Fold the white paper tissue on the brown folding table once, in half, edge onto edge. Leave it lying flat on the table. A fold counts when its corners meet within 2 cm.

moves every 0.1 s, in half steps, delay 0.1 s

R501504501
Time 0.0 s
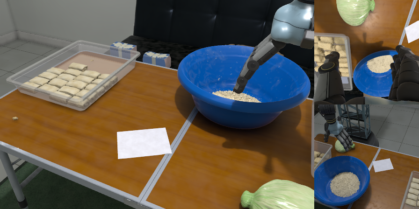C535 R571574372500600500410500543153t500408676i530590678m500590678r470590678e580428289

R492504503500498500500t500503500i500497500m500497500r500497500
R479506508500496500500t500507500i500493500m500493500r500493500
R460508512500492500500t500510500i500490500m500490500r500490500
R444512515500488500500t500510499i500490499m500490499r500490499
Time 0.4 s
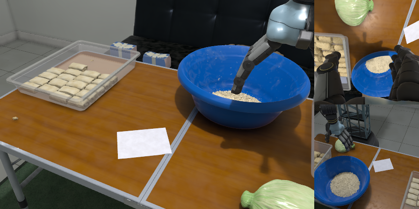C535 R568574372500600500409500542149t500413677i530584679m500584679r470584679e579429289

R426512517500482500500t500509499i500490499m500490499r500490499
R409514521500480500500t500507500i500490500m500490500r500490500
R399516520500478500500t500507500i500490500m500490500r500490500
R396518520500478500500t500507500i500489500m500489500r500489500
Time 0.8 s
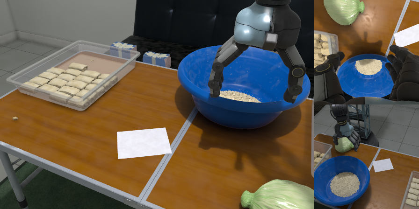C535 R552576375500600500405500530125t500423676i530571678m500571678r470571678e574432293

R398518522500478500500t500507500i500489500m500489500r500489500
R399518523500478500500t500508499i500489500m500489500r500489500
R399520523500478500500t500508499i500489500m500489500r500489500
R399520523501478501500t500509500i500489500m500489500r500489500
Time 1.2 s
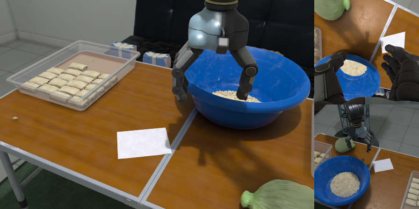C535 R531579379501600500401501514103t500432676i530558678m500558678r470558678e565437298

R399524523501478501500t500509500i500488500m500488500r500488500
R402526523500478500500t500510500i500488500m500488500r500488500
R403536521500478500500t500511500i500488500m500488500r500488500
R406546521501480501500t500510500i500495500m500495500r500495500
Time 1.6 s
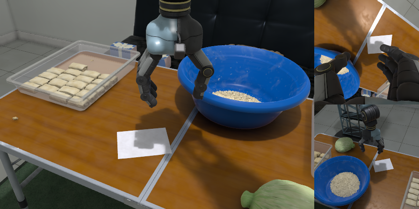C535 R510584383501600500400501499079t500442676i530544678m500544678r470544678e556445304

R424562516501484501500t500510500i500495500m500495500r500495500e446540519
R446578513501488501500t500510500i500496500m500496500r500496500
R469584507t500511500
R489580503t500503500
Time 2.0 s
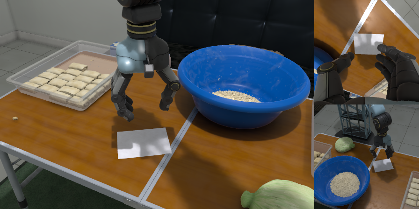C535 R495597386501600500401501488061t500453676i530538678m500538678r470538678e546456311

R500562503t500513498i500492499m500492499r500492499
R501546501t500502500i500499500m500499500r500499500
R500528500t500501500
R500514500t500500501
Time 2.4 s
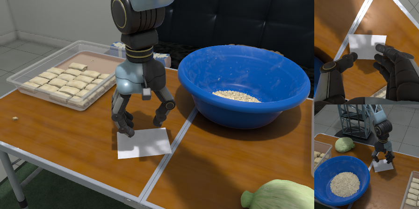C535 R495608386500600500401500488049t500461675i530533678m500533678r470533678e543464315

Rt500501500i500502500m500502500r500502500
hold
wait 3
R503506503
hold
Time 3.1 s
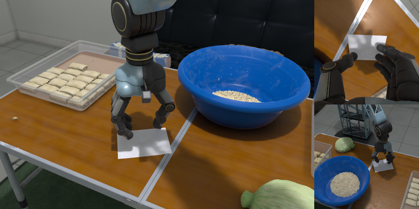C535 R495609386500600501401500488052t500461676i530536678m500536678r470536678e543465315

hold
R500502503
hold
R500504503t500502500i500498500m500498500r500498500
R501512501t500505500i500495500m500495500r500495500
R500520500499498501500t500509500i500491500m500491500r500491500
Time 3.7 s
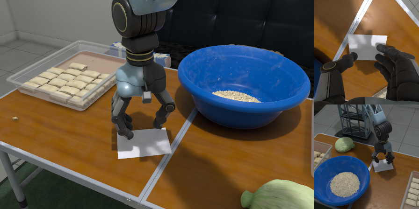C535 R495610386500600500401500488051t500462676i530536678m500536678r470536678e543465315

R500530500t500511500i500489500m500489500r500489500
R499532501t500504500i500498500m500498500r500498500
R499532499t500508498i500496499m500496499r500496499
R499530499t500501500i500498500m500498500r500498500
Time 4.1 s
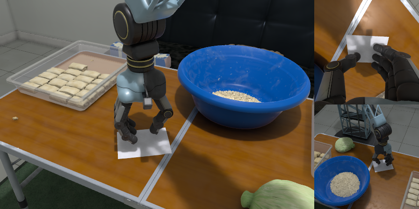C535 R495614386500600500401500487033t500471676i530526678m500526678r470526678e543468317

R500524500t500504500i500496500m500496500r500496500
R500518503t500501500i500500501m500500501r500500501
Rt500511497i500495499m500495499r500495499
Rt500500501i500499500m500499500r500499500
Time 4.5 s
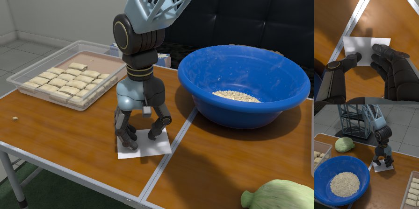C535 R494619386500600500401500487027t500474675i530524678m500524678r470524678e542471318

Rt500502500i500498500m500498500r500498500
R500506500t500510497i500493498m500493498r500493498
R500510500t500499501i500499500m500499500r500499500
R501510501
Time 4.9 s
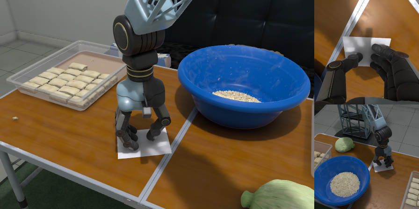C535 R494619386500600500401500487019t500479674i530521678m500521678r470521678e542472318

R500510503
R500508503
R501510501t500497501
Rt500497501
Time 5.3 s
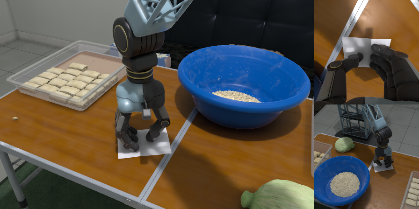C535 R494620386500600500401500487019t500478675i530521678m500521678r470521678e542472319

Rt500496502i500502501m500501501
Rr500501501
Rt500499501i500499501m500499501r500499501
R501510501i500501500m500501500r500501500
R501508501t500503499i500498499m500498499r500499499
Rt500505499m500498499r500498499
Rt500504499i500498500
hold
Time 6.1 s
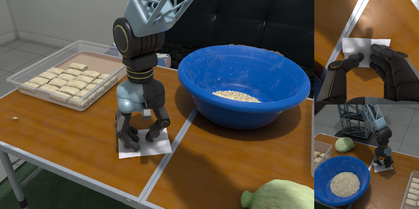C535 R494620386500600500401500487015t500481675i530519677m500519677r470520677e542472319

Rm500499500
Rt500501500i500499500m500499500r500499500
hold
Rt500501500m500499500
Rt500502500i500499500m500499500r500499500
R501508501t500505498i500497499m500497499r500497499
Rt500506498m500497499
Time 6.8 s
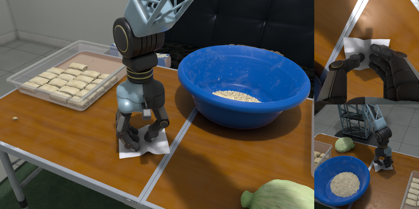C535 R494620386500600500401500487011t500483674i530518677m500517677r470518677e542472319

Ri500497499m500497499r500497499
Ri500498500m500498500r500498500
Rm500498500r500498500
R501508501i500499500
Rt500502500i500499500r500499500
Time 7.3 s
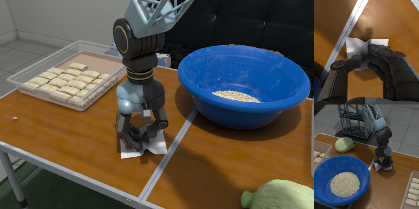C535 R494621386499600500401499487001t500489672i530514676m500513676r470514676e542472319

hold
Rm500499501
Rt500501500i500499501r500499501
Rt500501500m500498501
Rt500502500i500498500r500498500
R503508503m500498500r500498500
Ri500498500r500498500
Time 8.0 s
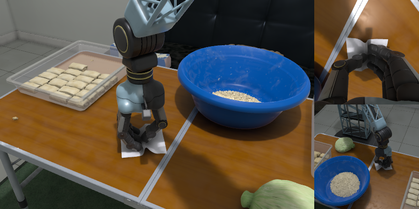C535 R494620386499600500401499487000t500491673i530512676m500512677r470512676e542472319

Rt500503499m500498500r500498500
Ri500498500
Rm500497500
Rr500499500
hold
R501502501500500494500t500502500
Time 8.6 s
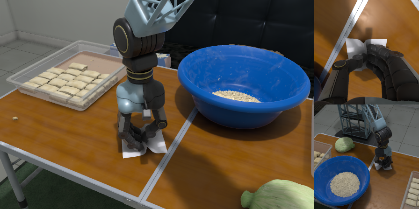C535 R494620386499600500401499487000t500492673i530509676m500511677r470510676e542472319

R501490501501500487500t500501500m500498500
R497478500502500480500
R497464500504500474500t500501500i500500501
R501462501504500469500
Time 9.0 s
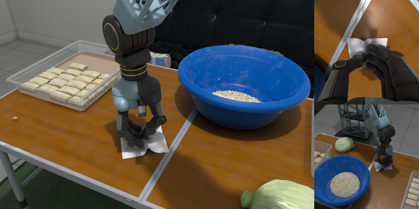C535 R494617386509600501401509487000t500491673i530509676m500511677r470509676e537471317

R506464502505500464500t500496503i500503502m500500501r500503502
R506478502503500473500t500499502i500499501m500497501r500499502
Rt500501501i500497500m500496500r500498501
Rt500500501i500499500m500498499r500499500
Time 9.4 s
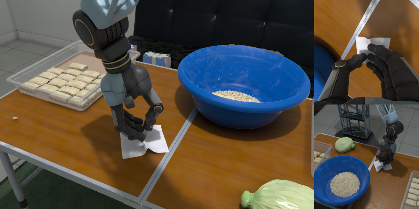C535 R495611385528596503405528487000t500489676i530510678m500511679r470510678e524470311

Rt500503499i500499500m500498499r500499499
Ri500499500m500497499
R501504501500500503500t500504498m500497499
R503504503498500511500t500497499i500504500m500502499r500504500
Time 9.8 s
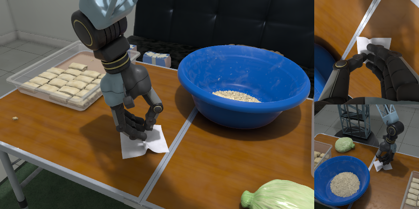C535 R495611386528596503405528487000t500490676i530508678m500510678r470508677e523470311

R506502502497500521500t500487501i500513501m500511500r500513501
R506504502496500529500t500482501i500518501m500512500r500517501
R504504501496500531500t500484501i500514500m500513500
R503506503496500529500r500508500
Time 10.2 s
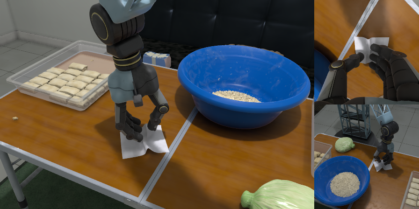C535 R496611386514599502402514487019t500478676i530521679m500520678r470521678e531468313

R503504503497500524500m500505500
R501502501
R501502501
hold
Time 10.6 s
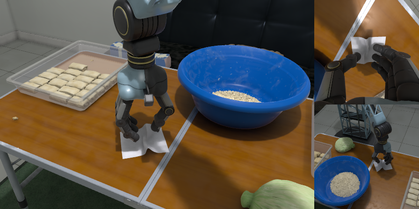C535 R496611386501600500401501487032t500471676i530526678m500526678r470526678e543466316

hold
hold
R501502501499504501500
R501504501499520501500
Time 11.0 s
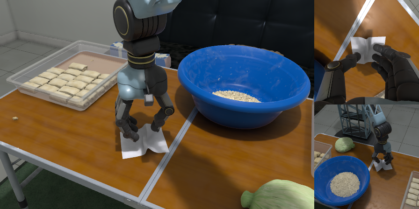C535 R496611386501600500401501487032t500471676i530526678m500526678r470527678e543466316

R501504501500540500500
R499504501500564500500
R499502501500584500500
R503502503500598500500
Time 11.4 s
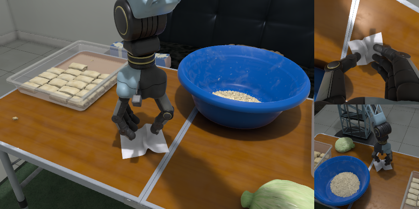C535 R496611386500600500402500521032t500471676i530526678m500526678r470527678e540465315

R501502501500604500500
R500504500500606500500
R501504501500606500500
R501504501500606500500
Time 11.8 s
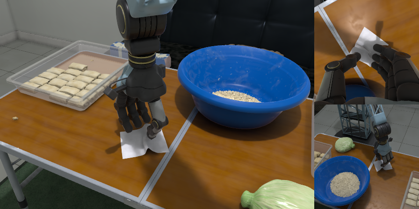C535 R496611386500600500442500582032t500471676i530526678m500526678r470527678e532464311

R501504501501606499500
R500504500501606499500e437492465
R499502501500606500500
R500502503500606500500
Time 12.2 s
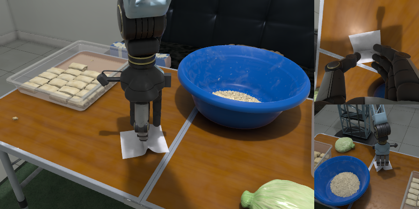C535 R496611386500600500515500599032t500471676i530526678m500526678r470527678e522465307

R501504501500606500500
R500504500500606500500
R501502501500604500500
R501502501500594500500
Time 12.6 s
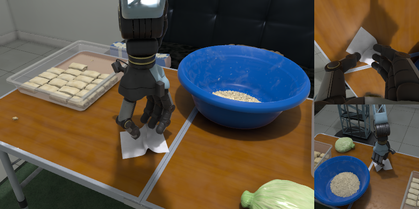C535 R496611386500600500579500561032t500471676i530526678m500526678r470527678e513467303

R499504501500576500500
R499504501499548499500
R503504503499522499500
Re483490483
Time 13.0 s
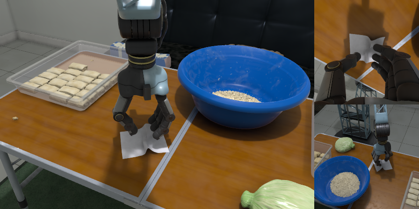C535 R496611386500600499598500519032t500471676i530526678m500526678r470527678e507469300

R501502501
hold
hold
R501510501t500502499
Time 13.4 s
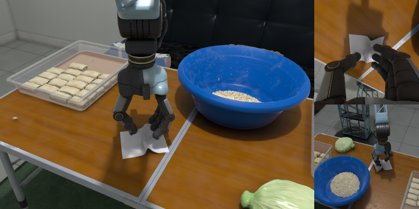C535 R496611386500600499598500518032t500471676i530526678m500526678r470527678e505470300

R500520503t500506498i500498499m500498499r500498499
R500530506t500502500i500499500m500499500r500499500
R499536507t500503500i500498500m500498500r500498500
R500534506t500507498i500496499m500496499r500496499
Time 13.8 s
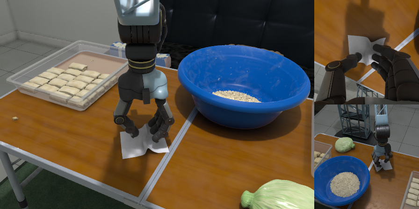C535 R496615386500600499598500518028t500474675i530525678m500525678r470526678e505472301

R500528506t500499500i500499500m500499500r500499500
R500522506
R500516503
R499510501
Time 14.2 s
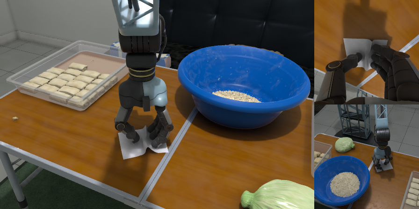C535 R495620387500600499598500518026t500475675i530523677m500524678r470524678e505476303

R500510500t500498501i500501501
R500510500500500500500m500501501
Ri500502501
Rt500497501
Rm500502501
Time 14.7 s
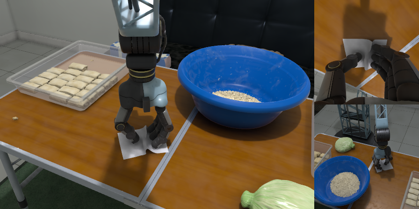C535 R495620387500600500598500518026t500475676i530524678m500524678r470524678e505476303

hold
Rt500497502i500503501
hold
Rt500497502
Rt500496502m500502501
R500510500t500502500i500497500m500497500r500497500
Rt500505500i500495500m500495500r500496500
R500508500i500495500m500495500
R501508501i500495500m500496500r500496500
Rt500502499i500499499m500499499r500499500
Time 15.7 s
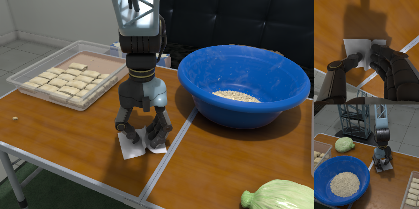C535 R495620387500600500598500518020t500477676i530521678m500520678r470521678e505476303

Rt500505498i500498499m500497499r500498499
Rt500506498i500498499m500497499r500498499
hold
R500506500
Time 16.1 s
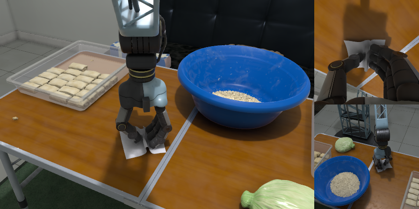C535 R495620387500600500598500518012t500482674i530518677m500517677r470518677e505476303

Ri500499500
Rr500499500
Rt500503499i500498500m500498500r500498500
R500506500i500498500
Rt500503499i500498500m500498500r500498500
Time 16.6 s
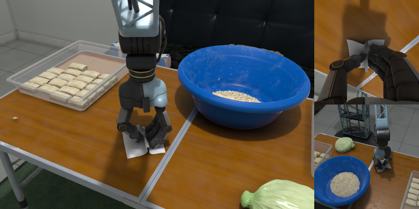C535 R495620387500600500598500518007t500485674i530516677m500515677r470517677e505476303

Rt500503499i500498500m500498500r500498500
Rr500498500
R500508500t500502500
Rt500502500i500499500m500499500r500499500
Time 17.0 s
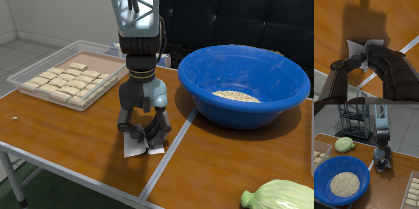C535 R495620387500600500598500518002t500488673i530514676m500513677r470514677e505476303

Ri500499500r500499500
R499506501i500498500m500499500r500498500
Rt500501500m500498500
Rt500502500
hold
R500508500i500499500r500499500
Rm500497500
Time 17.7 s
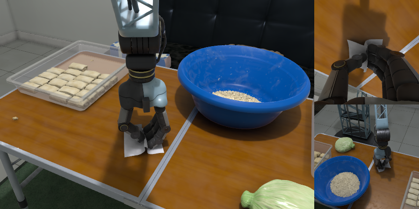C535 R495620387500600500598500518000t500490673i530511676m500512677r470511676e505476303

R500506500t500502499i500499500r500499500
Rt500503499
Ri500499500r500499500
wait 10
R500508500
hold
R500502500
R500494500t500502499
R500482500
R501470501
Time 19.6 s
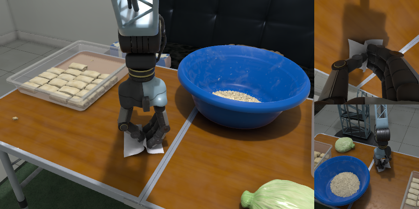C535 R495619387500600500598500518000t500490673i530510676m500512677r470511676e505476303

R501460501
R501456501
R501456501
R501460501t500502500
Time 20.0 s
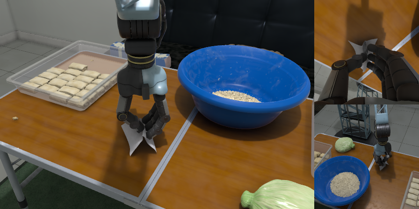C535 R495610387500600500598500518000t500490673i530510676m500512677r470511676e506470300

R501468501
R501474501
R501488501
hold
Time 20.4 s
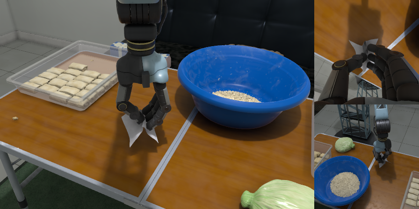C535 R496603387500600500598500518000t500490674i530510676m500513678r470511676e506466298

Rm500496499
hold
hold
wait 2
R501502501500482500500
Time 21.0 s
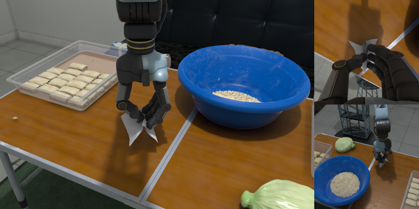C535 R495603387500600500598500518000t500490674i530510676m500512678r470511676e507466298

R501502501500462500500
R501502501500438500500
R500502503500418500500
R500502503500406500500
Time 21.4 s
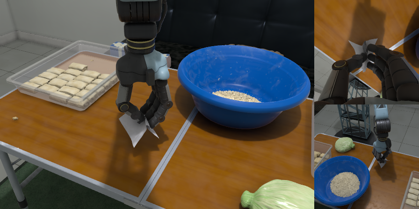C535 R495603387500600500591500542000t500490674i530510676m500512678r470511676e509464299

R503502503499400501500e533476502
R501504501499398501500
R499504501499398501500
R500502503500398500500
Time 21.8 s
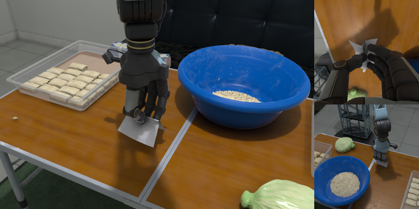C535 R495603387500600500543500590000t500490674i530510676m500512678r470511676e517462302

R503502503500396500500
R501502501499394501500
R501504501499394501500
R503502503499394501500
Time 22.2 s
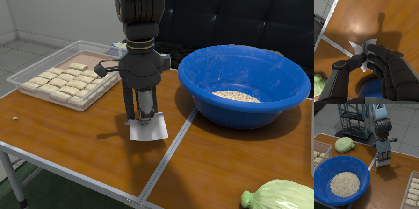C535 R495603387500600500470500595000t500490674i530510676m500512678r470511676e526460306

R501502501499396501500
R500502503500404500500
R500504503500418500500
R501504501497438495500
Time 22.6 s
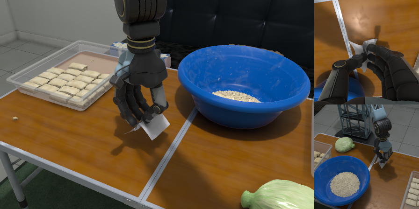C535 R496603387500600500414500551000t500490674i530510676m500512678r470511676e536460310

R509506502495464482500
R507508501497482470500
R506508502497490465500
R510506504497490465500
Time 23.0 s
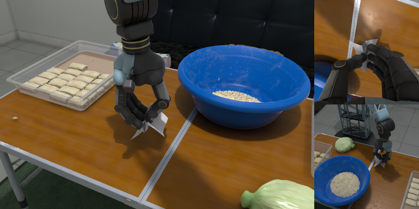C535 R497604387511599499403511521000t500490674i530510676m500512678r470511676e533463311

R510506504497490465500
R509508502497490465500
R509508502496490462500
R510508504496490462500
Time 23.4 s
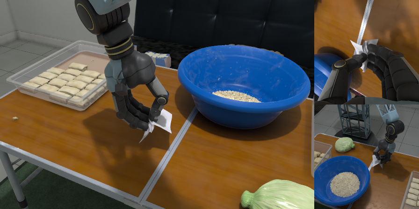C535 R499604387534594498407534513000t500490674i530510676m500512678r470511676e521471310

R509508502498490463500
R509508502497490465500
R510510501497490465500
R510510501497490465500
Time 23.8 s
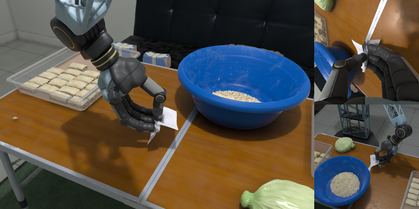C535 R502605387557582499418557506000t500490674i530510676m500512678r470511676e509482308

R509508502498490466500
R509506502498492472500
R506508500499494477500
R507506501499496483500
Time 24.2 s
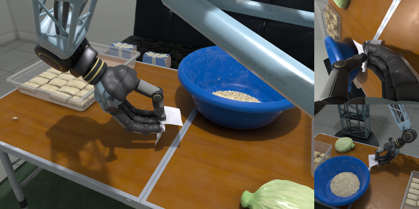C535 R503606387574568502432574499000t500490674i530510676m500512678r470511676e500493306

hold
hold
hold
hold
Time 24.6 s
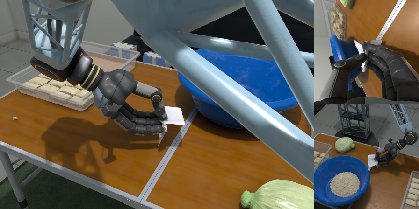C535 R504606387579562503438579498000t500490674i530510676m500512678r470511676e498497306

hold
R501504501500498500500
hold
hold
R500502503
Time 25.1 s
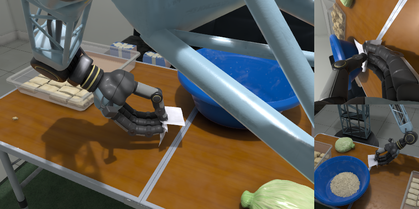C535 R504606387579562504438579497000t500490674i530510676m500512678r470511676e497497306

hold
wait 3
R492510500500500497500
R483518501500500494500
R473528500500500492500
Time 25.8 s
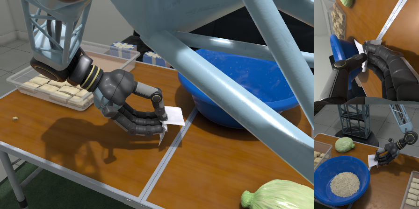C535 R504606387579561504439579497000t500490674i530510676m500512678r470511676e497498306

R470528500
R465528501500500497500
R462524501
R459520501500500503500
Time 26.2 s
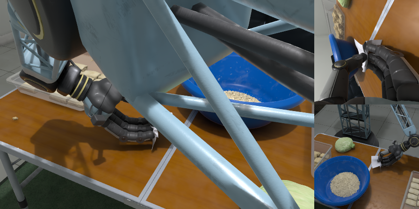C535 R498611387581558503442581497000t500490674i530510676m500512678r470511676e494508305

R457516500500500506500
R456512501500500508500
R457514500501500511500
R460514502499500513500
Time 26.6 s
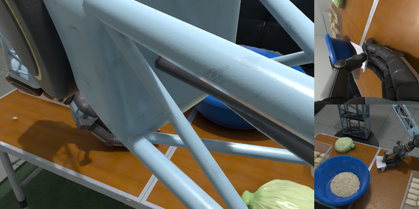C535 R489614386579561503439579498000t500490674i530510676m500512678r470511676e492514305

R465512501498500514500
R472512502499500513500
R477508501499500510500
R487506502
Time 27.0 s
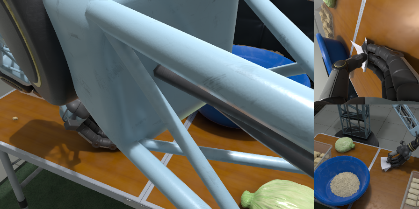C535 R481616386574568503433574497000t500490674i530510676m500512678r470511676e492515305

R496506502500500503500
R501504501
hold
hold
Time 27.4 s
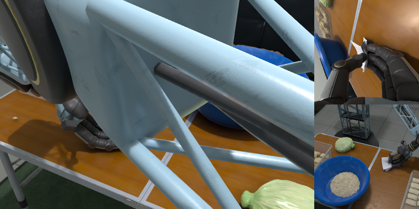C535 R480617386572569503431572497000t500490674i530510676m500512678r470511676e492515305

hold
R500502503
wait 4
R490500502500500503500
R479496500499500507500t500499500i500502501m500499499r500502501
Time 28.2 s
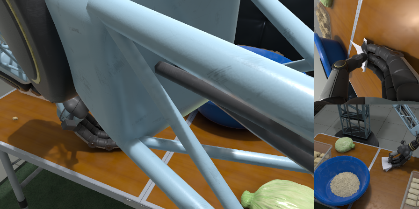C535 R479617386572569503431572497000t500490674i530510676m500512678r470511676e492515305

R467490500498500511500t500492501i500507501m500505499r500507501
R463484502498500517500t500487501i500511501m500509500r500510501
R470474503499500526500t500488502i500510501r500509501
R483466501499500534500t500492501i500506501
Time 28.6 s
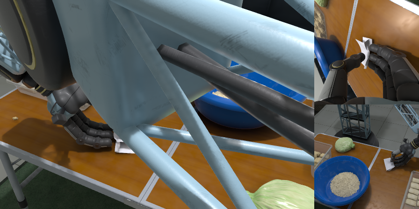C535 R473614386565576502424565497013t500482675i530518677m500518678r470518677e492512305

R500464503499500537500
R513472501498500538500m500501500
R527482503498500538500e565378502
R536488502497500540500e572388503
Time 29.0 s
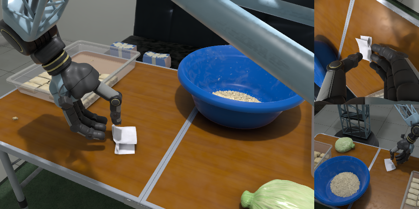C535 R472608386544590502410544496022t500476676i530521678m500521678r470521678e501491307

R543494503497500540500e585400506
R546498503498500538500e594410509
R548500503499500537500
R543500503498500533500
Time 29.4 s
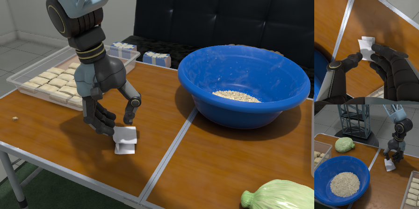C535 R480606386519598501402519495023t500476676i530521678m500522678r470521678e518473310

R537502504496500529500
R529504504498500523500
R517502502499502513500
hold
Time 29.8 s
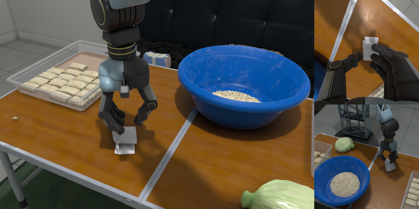C535 R487606386501600501400501495023t500476676i530521678m500522678r470521678e535466313

R500504503499500501500
hold
hold
R500504500t500502500i500498500m500498500r500498500
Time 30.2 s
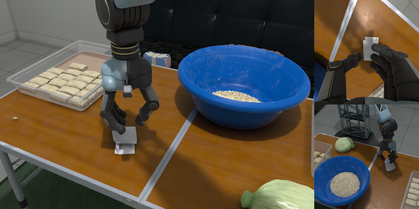C535 R487606386500600500400500496023t500476676i530521678m500522678r470521678e537465314

R497510495i500499500m500499500r500499500
R494518486500500503500t500505498i500498499m500498499r500498499
R489526479t500501500i500499500m500501500r500500501
R489530477499500504500t500502500i500498500m500499500r500499500
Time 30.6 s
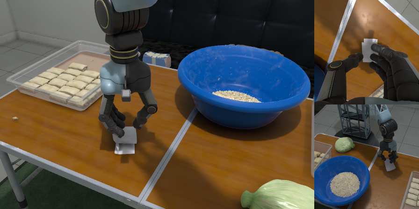C535 R486608384499600500400499496018t500479675i530520678m500520678r470520678e537465314

R489534477t500504499i500497500m500498500r500497500
R490538478500500503500t500499500i500501500m500501500r500499499
R491538484t500499500i500501500m500499500r500499500
R495536490t500498501i500501500r500501500
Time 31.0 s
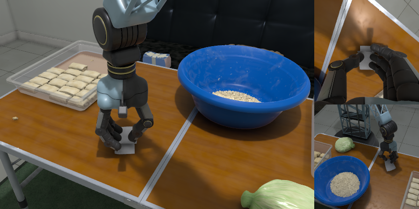C535 R483615379497600500400497496017t500480675i530519678m500520678r470518678e536467314

R500534497499500501500
R501528499t500501500i500499500r500499500
R500520500t500504499i500497500m500499500r500497500
Rt500505498i500497499m500498499r500496499
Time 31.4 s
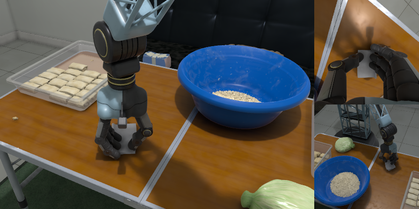C535 R483620378497600500400497496016t500480675i530519678m500519678r470519678e535470315

R497512500t500505499
R500508500t500502500m500499500
Rt500500501r500501500
R501508501t500498502i500500501
Ri500501501m500501501
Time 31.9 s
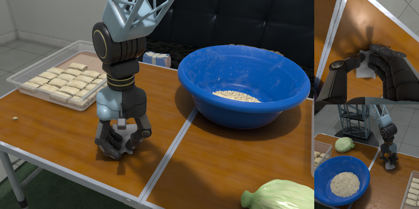C535 R483620378497600500400497496010t500485674i530516677m500517677r470516677e535470315

Rt500497502r500500501
Rt500497501
hold
hold
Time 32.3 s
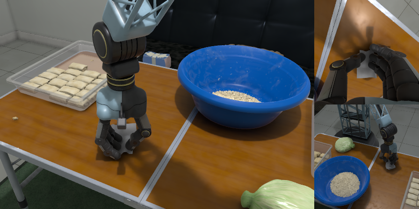C535 R483620378497600500400497496010t500484674i530517678m500517677r470516678e535470315

hold
hold
R501498501
R501484501500500497500
R502470504t500498501
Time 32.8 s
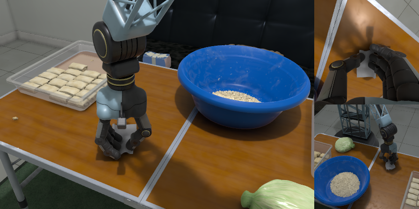C535 R483619378497600500400497496012t500483675i530517678m500518678r470516678e535470315

R500460506500500497500t500496501i500502500m500501500r500503500
R505462510500500497500
R503470511500500497500
R503486508
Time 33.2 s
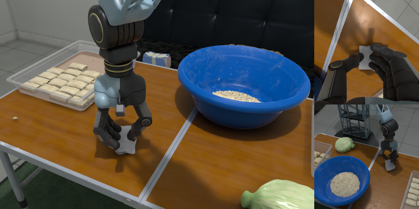C535 R483611379499600500400499496016t500480675i530518678m500518678r470518678e535465313

hold
hold
hold
R499500510501492501500
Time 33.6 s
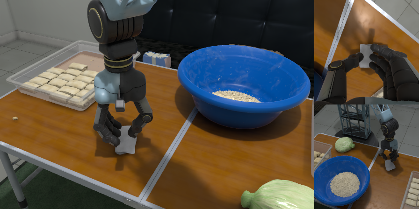C535 R483610380499600500400499496016t500479676i530519678m500518678r470519678e535465312

R497498521504482501500
R496496531506474502500
R492496536509468502500
R492496539510466504500
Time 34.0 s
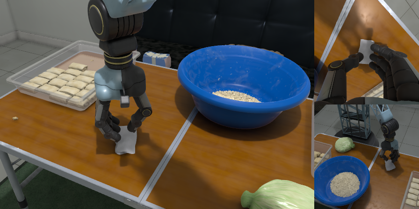C535 R483609384498600503402498482017t500479676i530519678m500518678r470519678e536466314

R492494542510466504500
R492494542509466505500
R494496540509464505500
R492498542509464505500
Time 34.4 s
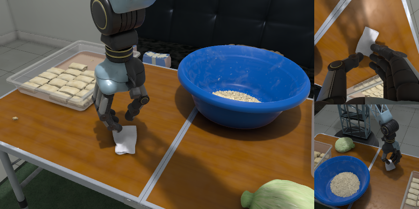C535 R480608392494599508409498458017t500479676i530519678m500518678r470519678e540468316

R492498542509464505500
R494500543510464506500
R494502543509464508500
R494504543507466507500
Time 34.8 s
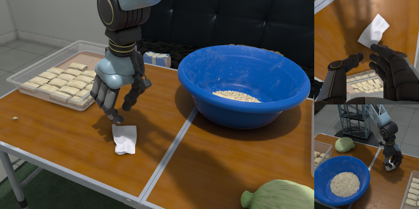C535 R479607401487598512423498436017t500479676i530519678m500518678r470519678e546472320

R491506543506466508500
R491508543506464508500
R493510544506464508500
R493512544506464508500
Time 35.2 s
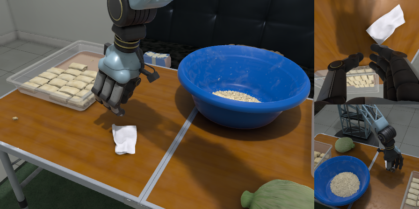C535 R477607409479597512442498419017t500479676i530519678m500518678r470519678e553481325

R493514544506466511500
R494514546506466511500
R494514546505466510500
R492514542505466510500
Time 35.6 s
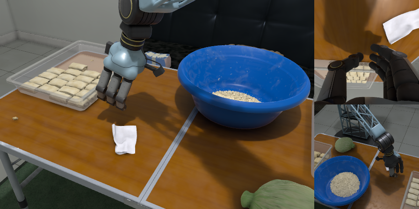C535 R475609418470595510464498407017t500479676i530519678m500519678r470519678e559493329

R492514539505470510500
R495510533505476507500
R496508526503482505500
R498506514502490504500
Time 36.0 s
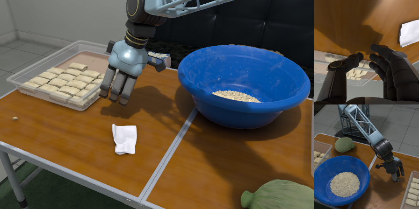C535 R473611425464593506484500401017t500479676i530519678m500518678r470519678e559507332

R500504508
hold
R500504503500500500500
R500504500
R498502487
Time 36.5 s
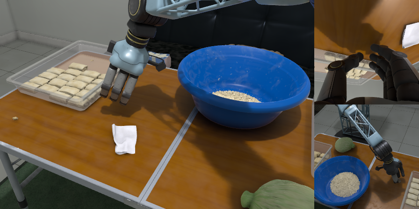C535 R473611426463593505487500401017t500479676i530519678m500519678r470519678e559511332

R496498475
R493496459
R493494451
R490494443
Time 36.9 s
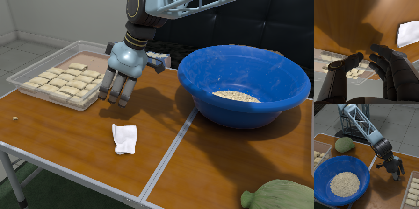C535 R472611421463593505487500401017t500479676i530519678m500518678r470519678e562505332

R491494444
R493498445
R493502451
R493504459
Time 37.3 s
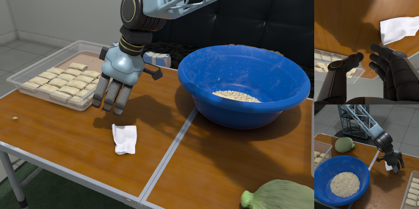C535 R470609409463593506486500401017t500479676i530519678m500518678r470519678e566494330

R495504469
R498506482
hold
hold
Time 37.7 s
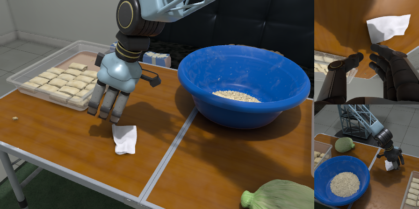C535 R469610402463593505487500401017t500479676i530519678m500519678r470519678e567489329

hold
R499508501
R496514502
R493516502
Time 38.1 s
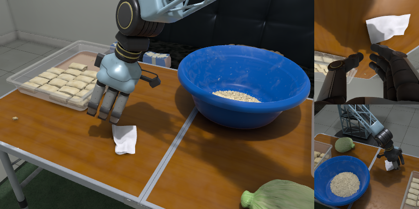C535 R469610401463593505487500401017t500479676i530519678m500519678r470519678e567490329

R492516503
R492516503
R492518503
R492516503
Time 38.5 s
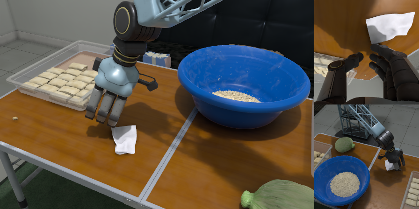C535 R467613402463593505487500401017t500479676i530519678m500519678r470519678e565492330

R493514505
R495510506
R496510504
hold
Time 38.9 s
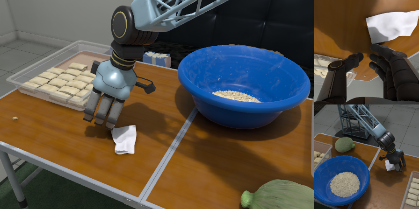C535 R466615402463593505487500401017t500479676i530519678m500519678r470519678e564494330

hold
hold
R501486501t500498500i500502500m500503500r500502500
R502468504t500494500i500506500m500506500r500506500
R504454517t500491500i500509500m500509500r500509500
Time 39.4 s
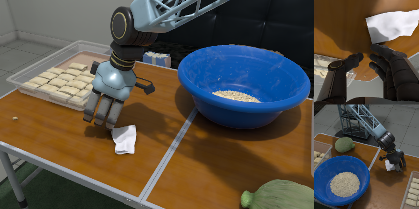C535 R466615402463593505487500401017t500479676i530519678m500519678r470519678e564494330

R508456536t500489500i500511500m500511500r500511500
R512474559t500488500i500511500m500511500r500511500
R514490574t500488500i500511500m500511500r500511500
R514502577i500508500m500508500
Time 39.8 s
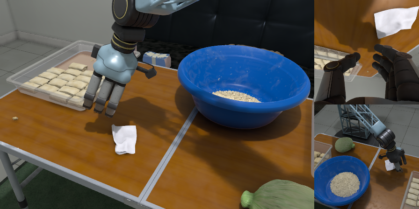C535 R467606408463593505487500401040t500468676i530531678m500531678r470531678e564493330

R513506570
R510506555
R507506544
R506504527
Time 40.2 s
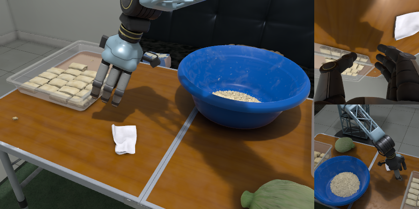C535 R469606422463593504487499401055t500460676i530538678m500538678r470538678e559505332

hold
hold
hold
R500502503
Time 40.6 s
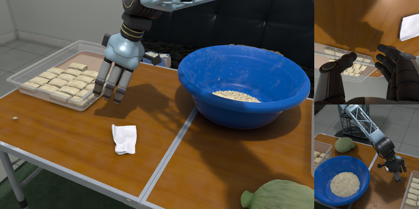C535 R470606425463593505487500401056t500459676i530538678m500538678r470538678e557508332

hold
R499502504
hold
hold
hold
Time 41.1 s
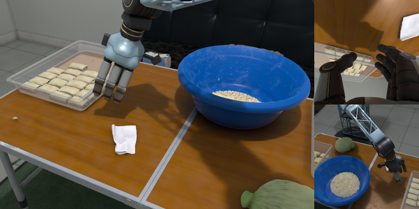C535 R470606425463593505487500401056t500459676i530538678m500538678r470538678e557508332

R502502494500510497500t500502500i500498500m500499500r500498500
R506502484497522495500t500505500i500495500m500495500r500495500
R510500474495530493500t500508500i500492500m500492500r500491500
R512502471494536492500t500511500i500490500m500489500r500489500
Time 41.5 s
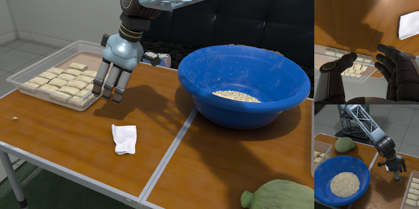C535 R470606424465593507480500402053t500461676i530537678m500537678r470537678e558504331

R512502468495538490500t500512500i500489500m500489500r500489500
R511500467495538490500t500511500i500489500m500489500r500494500
R511502470492538491500t500503500i500498500m500499500
R512504471492538491500i500499500m500499500r500499500
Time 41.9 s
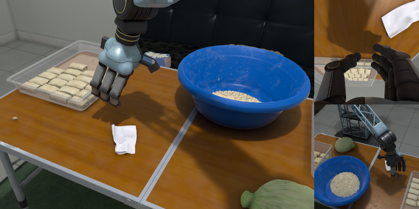C535 R473606417473595512455499411028t500473676i530524678m500524678r470525678e556490328

R510504471492536491500t500502500i500498500m500498500r500496500
R512502471494536492500i500498500m500498500r500499500
R512504471492538491500t500505498i500498499m500498499r500498499
R511506472491538492500t500502500i500498500m500498500r500498500
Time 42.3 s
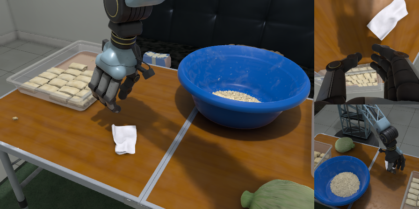C535 R475606411482597514433498426024t500475676i530522678m500522678r470522678e550482324

R507508474491538492500t500501500i500499500m500499500
R510510477491536492500t500503500i500498500m500498500r500498500
R508510475490536494500t500499500i500501500m500501500r500501500
R509510478491538495500t500502500i500499500m500499500r500499500
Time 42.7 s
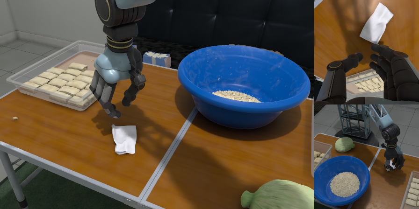C535 R478607405491599512415498447020t500478675i530521678m500521678r470520678e543477321

R512512481491538495500t500499500
R507514480488536495500r500499500
R509514481488536495500
R510514482490534496500
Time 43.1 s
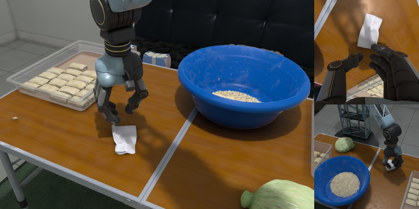C535 R480609400497600507404499472019t500478675i530520678m500520678r470520678e538476320

R506512484491530498500
R505510488493524499500
R504508496496514499500
hold
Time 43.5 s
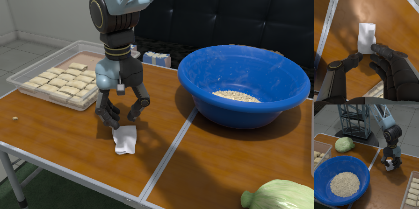C535 R481611396499600501400499494020t500477675i530520678m500520678r470520678e536477319

hold
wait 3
R501502501
R503502500
hold
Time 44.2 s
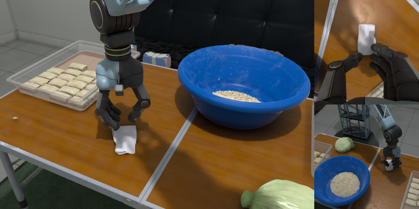C535 R481611396500600500400500496020t500477675i530520678m500520678r470520678e536478319

hold
R500504503
hold
R499514501
R497526500
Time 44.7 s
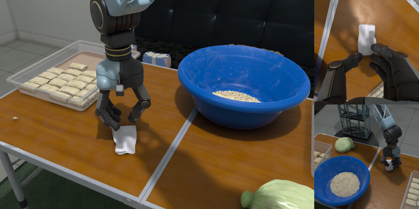C535 R482611396500600500400500496020t500477675i530520678m500520678r470520678e536477319

R497534500
R496534502
R496530502
R496526502
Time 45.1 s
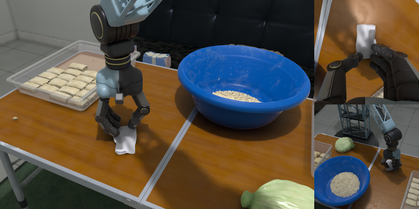C535 R481617396500600500400500496020t500477675i530520678m500520678r470520678e535481320

R497518503
R500512503t500502500i500499500m500499500r500498500
Rt500505498i500498499m500498499r500497499
Rt500506498i500497499m500497499r500497499
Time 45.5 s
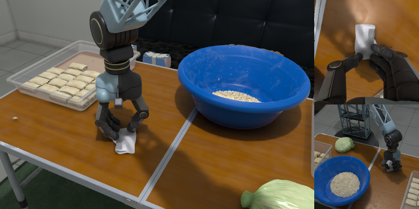C535 R480620396500600500400500496019t500478675i530519678m500520678r470519678e534484321

hold
R501506501t500502500i500499500m500499500
Rt500500501
Rt500498501
Ri500501501m500501501
Rt500497501r500500501
Rt500498501m500500501
Rt500502500i500499500m500499500r500498500
R500508503t500504499i500497500m500497500r500497499
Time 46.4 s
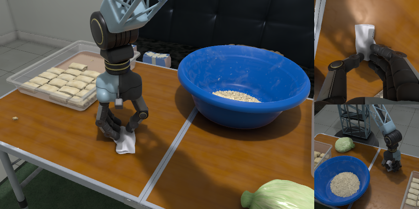C535 R480620396500600500400500496013t500481675i530517677m500517677r470517678e534484321

Rt500505499
Rr500498499
Rt500503499i500498500m500498500r500498500
Rt500501500
Rt500499501i500500501m500500501
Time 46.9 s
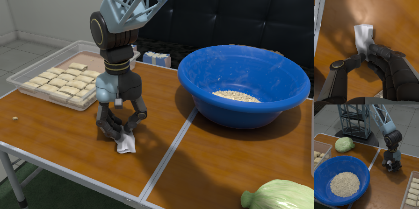C535 R480620396500600500400500496005t500486673i530514677m500514677r470514677e534484321

Rt500498501
Rt500498501r500501501
Rt500498501
Rt500498501i500501501
R501506501t500498501m500501501
R501496501t500494501i500505501m500505501r500504500
R503484500t500488502i500511501m500511501r500511501
R501468501t500485501i500515500m500514500r500515500
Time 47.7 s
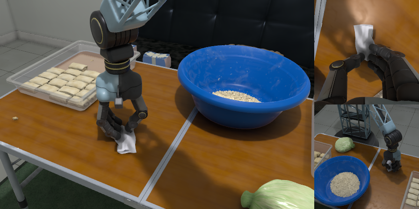C535 R480619396500600500400500496011t500482675i530516678m500516678r470516678e534483321

R501460501i500512500m500512500
R501460501m500507500
R503462500
R504468498
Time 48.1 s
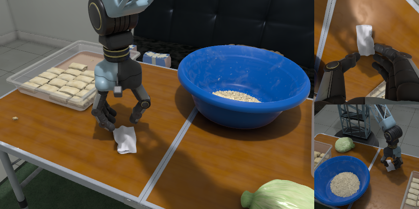C535 R481611396500600500400500496037t500469676i530529678m500529678r470529678e535478319

R503476500
R501488501
hold
hold
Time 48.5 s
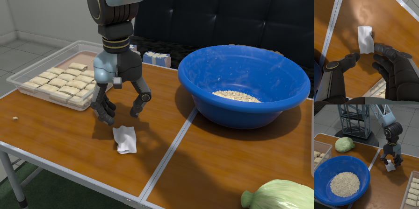C535 R481606395500600500400500496038t500468676i530530678m500530678r470529678e536474318

hold
R502488491t500496500i500503500m500503500r500503500
R500470482t500493500i500507500m500507500r500507500
R498450469t500490500i500510500m500510500r500510500
R498444463t500489500i500511500m500511500r500511500
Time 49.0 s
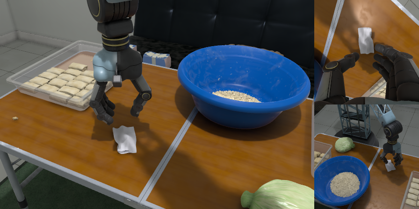C535 R481603393500600500400500496044t500466676i530532678m500532678r470532678e537471316

R498442463t500488500i500511500m500511500r500511500
R499444465
R500456470t500495500
R500468479
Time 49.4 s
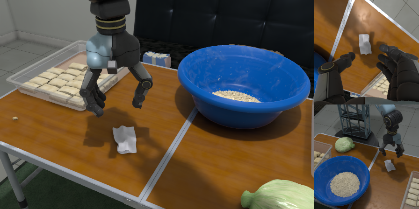C535 R480591386500600501400500496068t500453676i530545678m500545678r470545678e538459310

R501484490
hold
hold
hold
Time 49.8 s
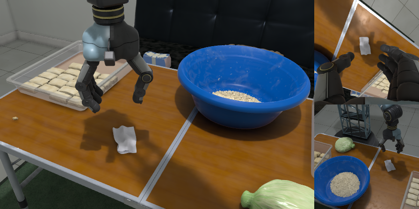C535 R481586382500600500400500496071t500452676i530546678m500546678r470546678e539454307

hold
hold
hold
hold
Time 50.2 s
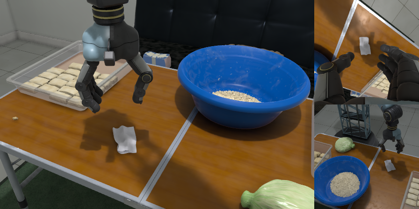C535 R480586382500600500400500496071t500452676i530546678m500546678r470546678e539454307

hold
hold
hold
hold
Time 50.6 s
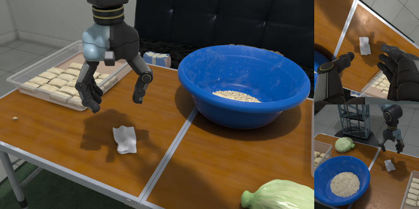C535 R480586382500600500400500496071t500452676i530546678m500546678r470546678e539454307

done
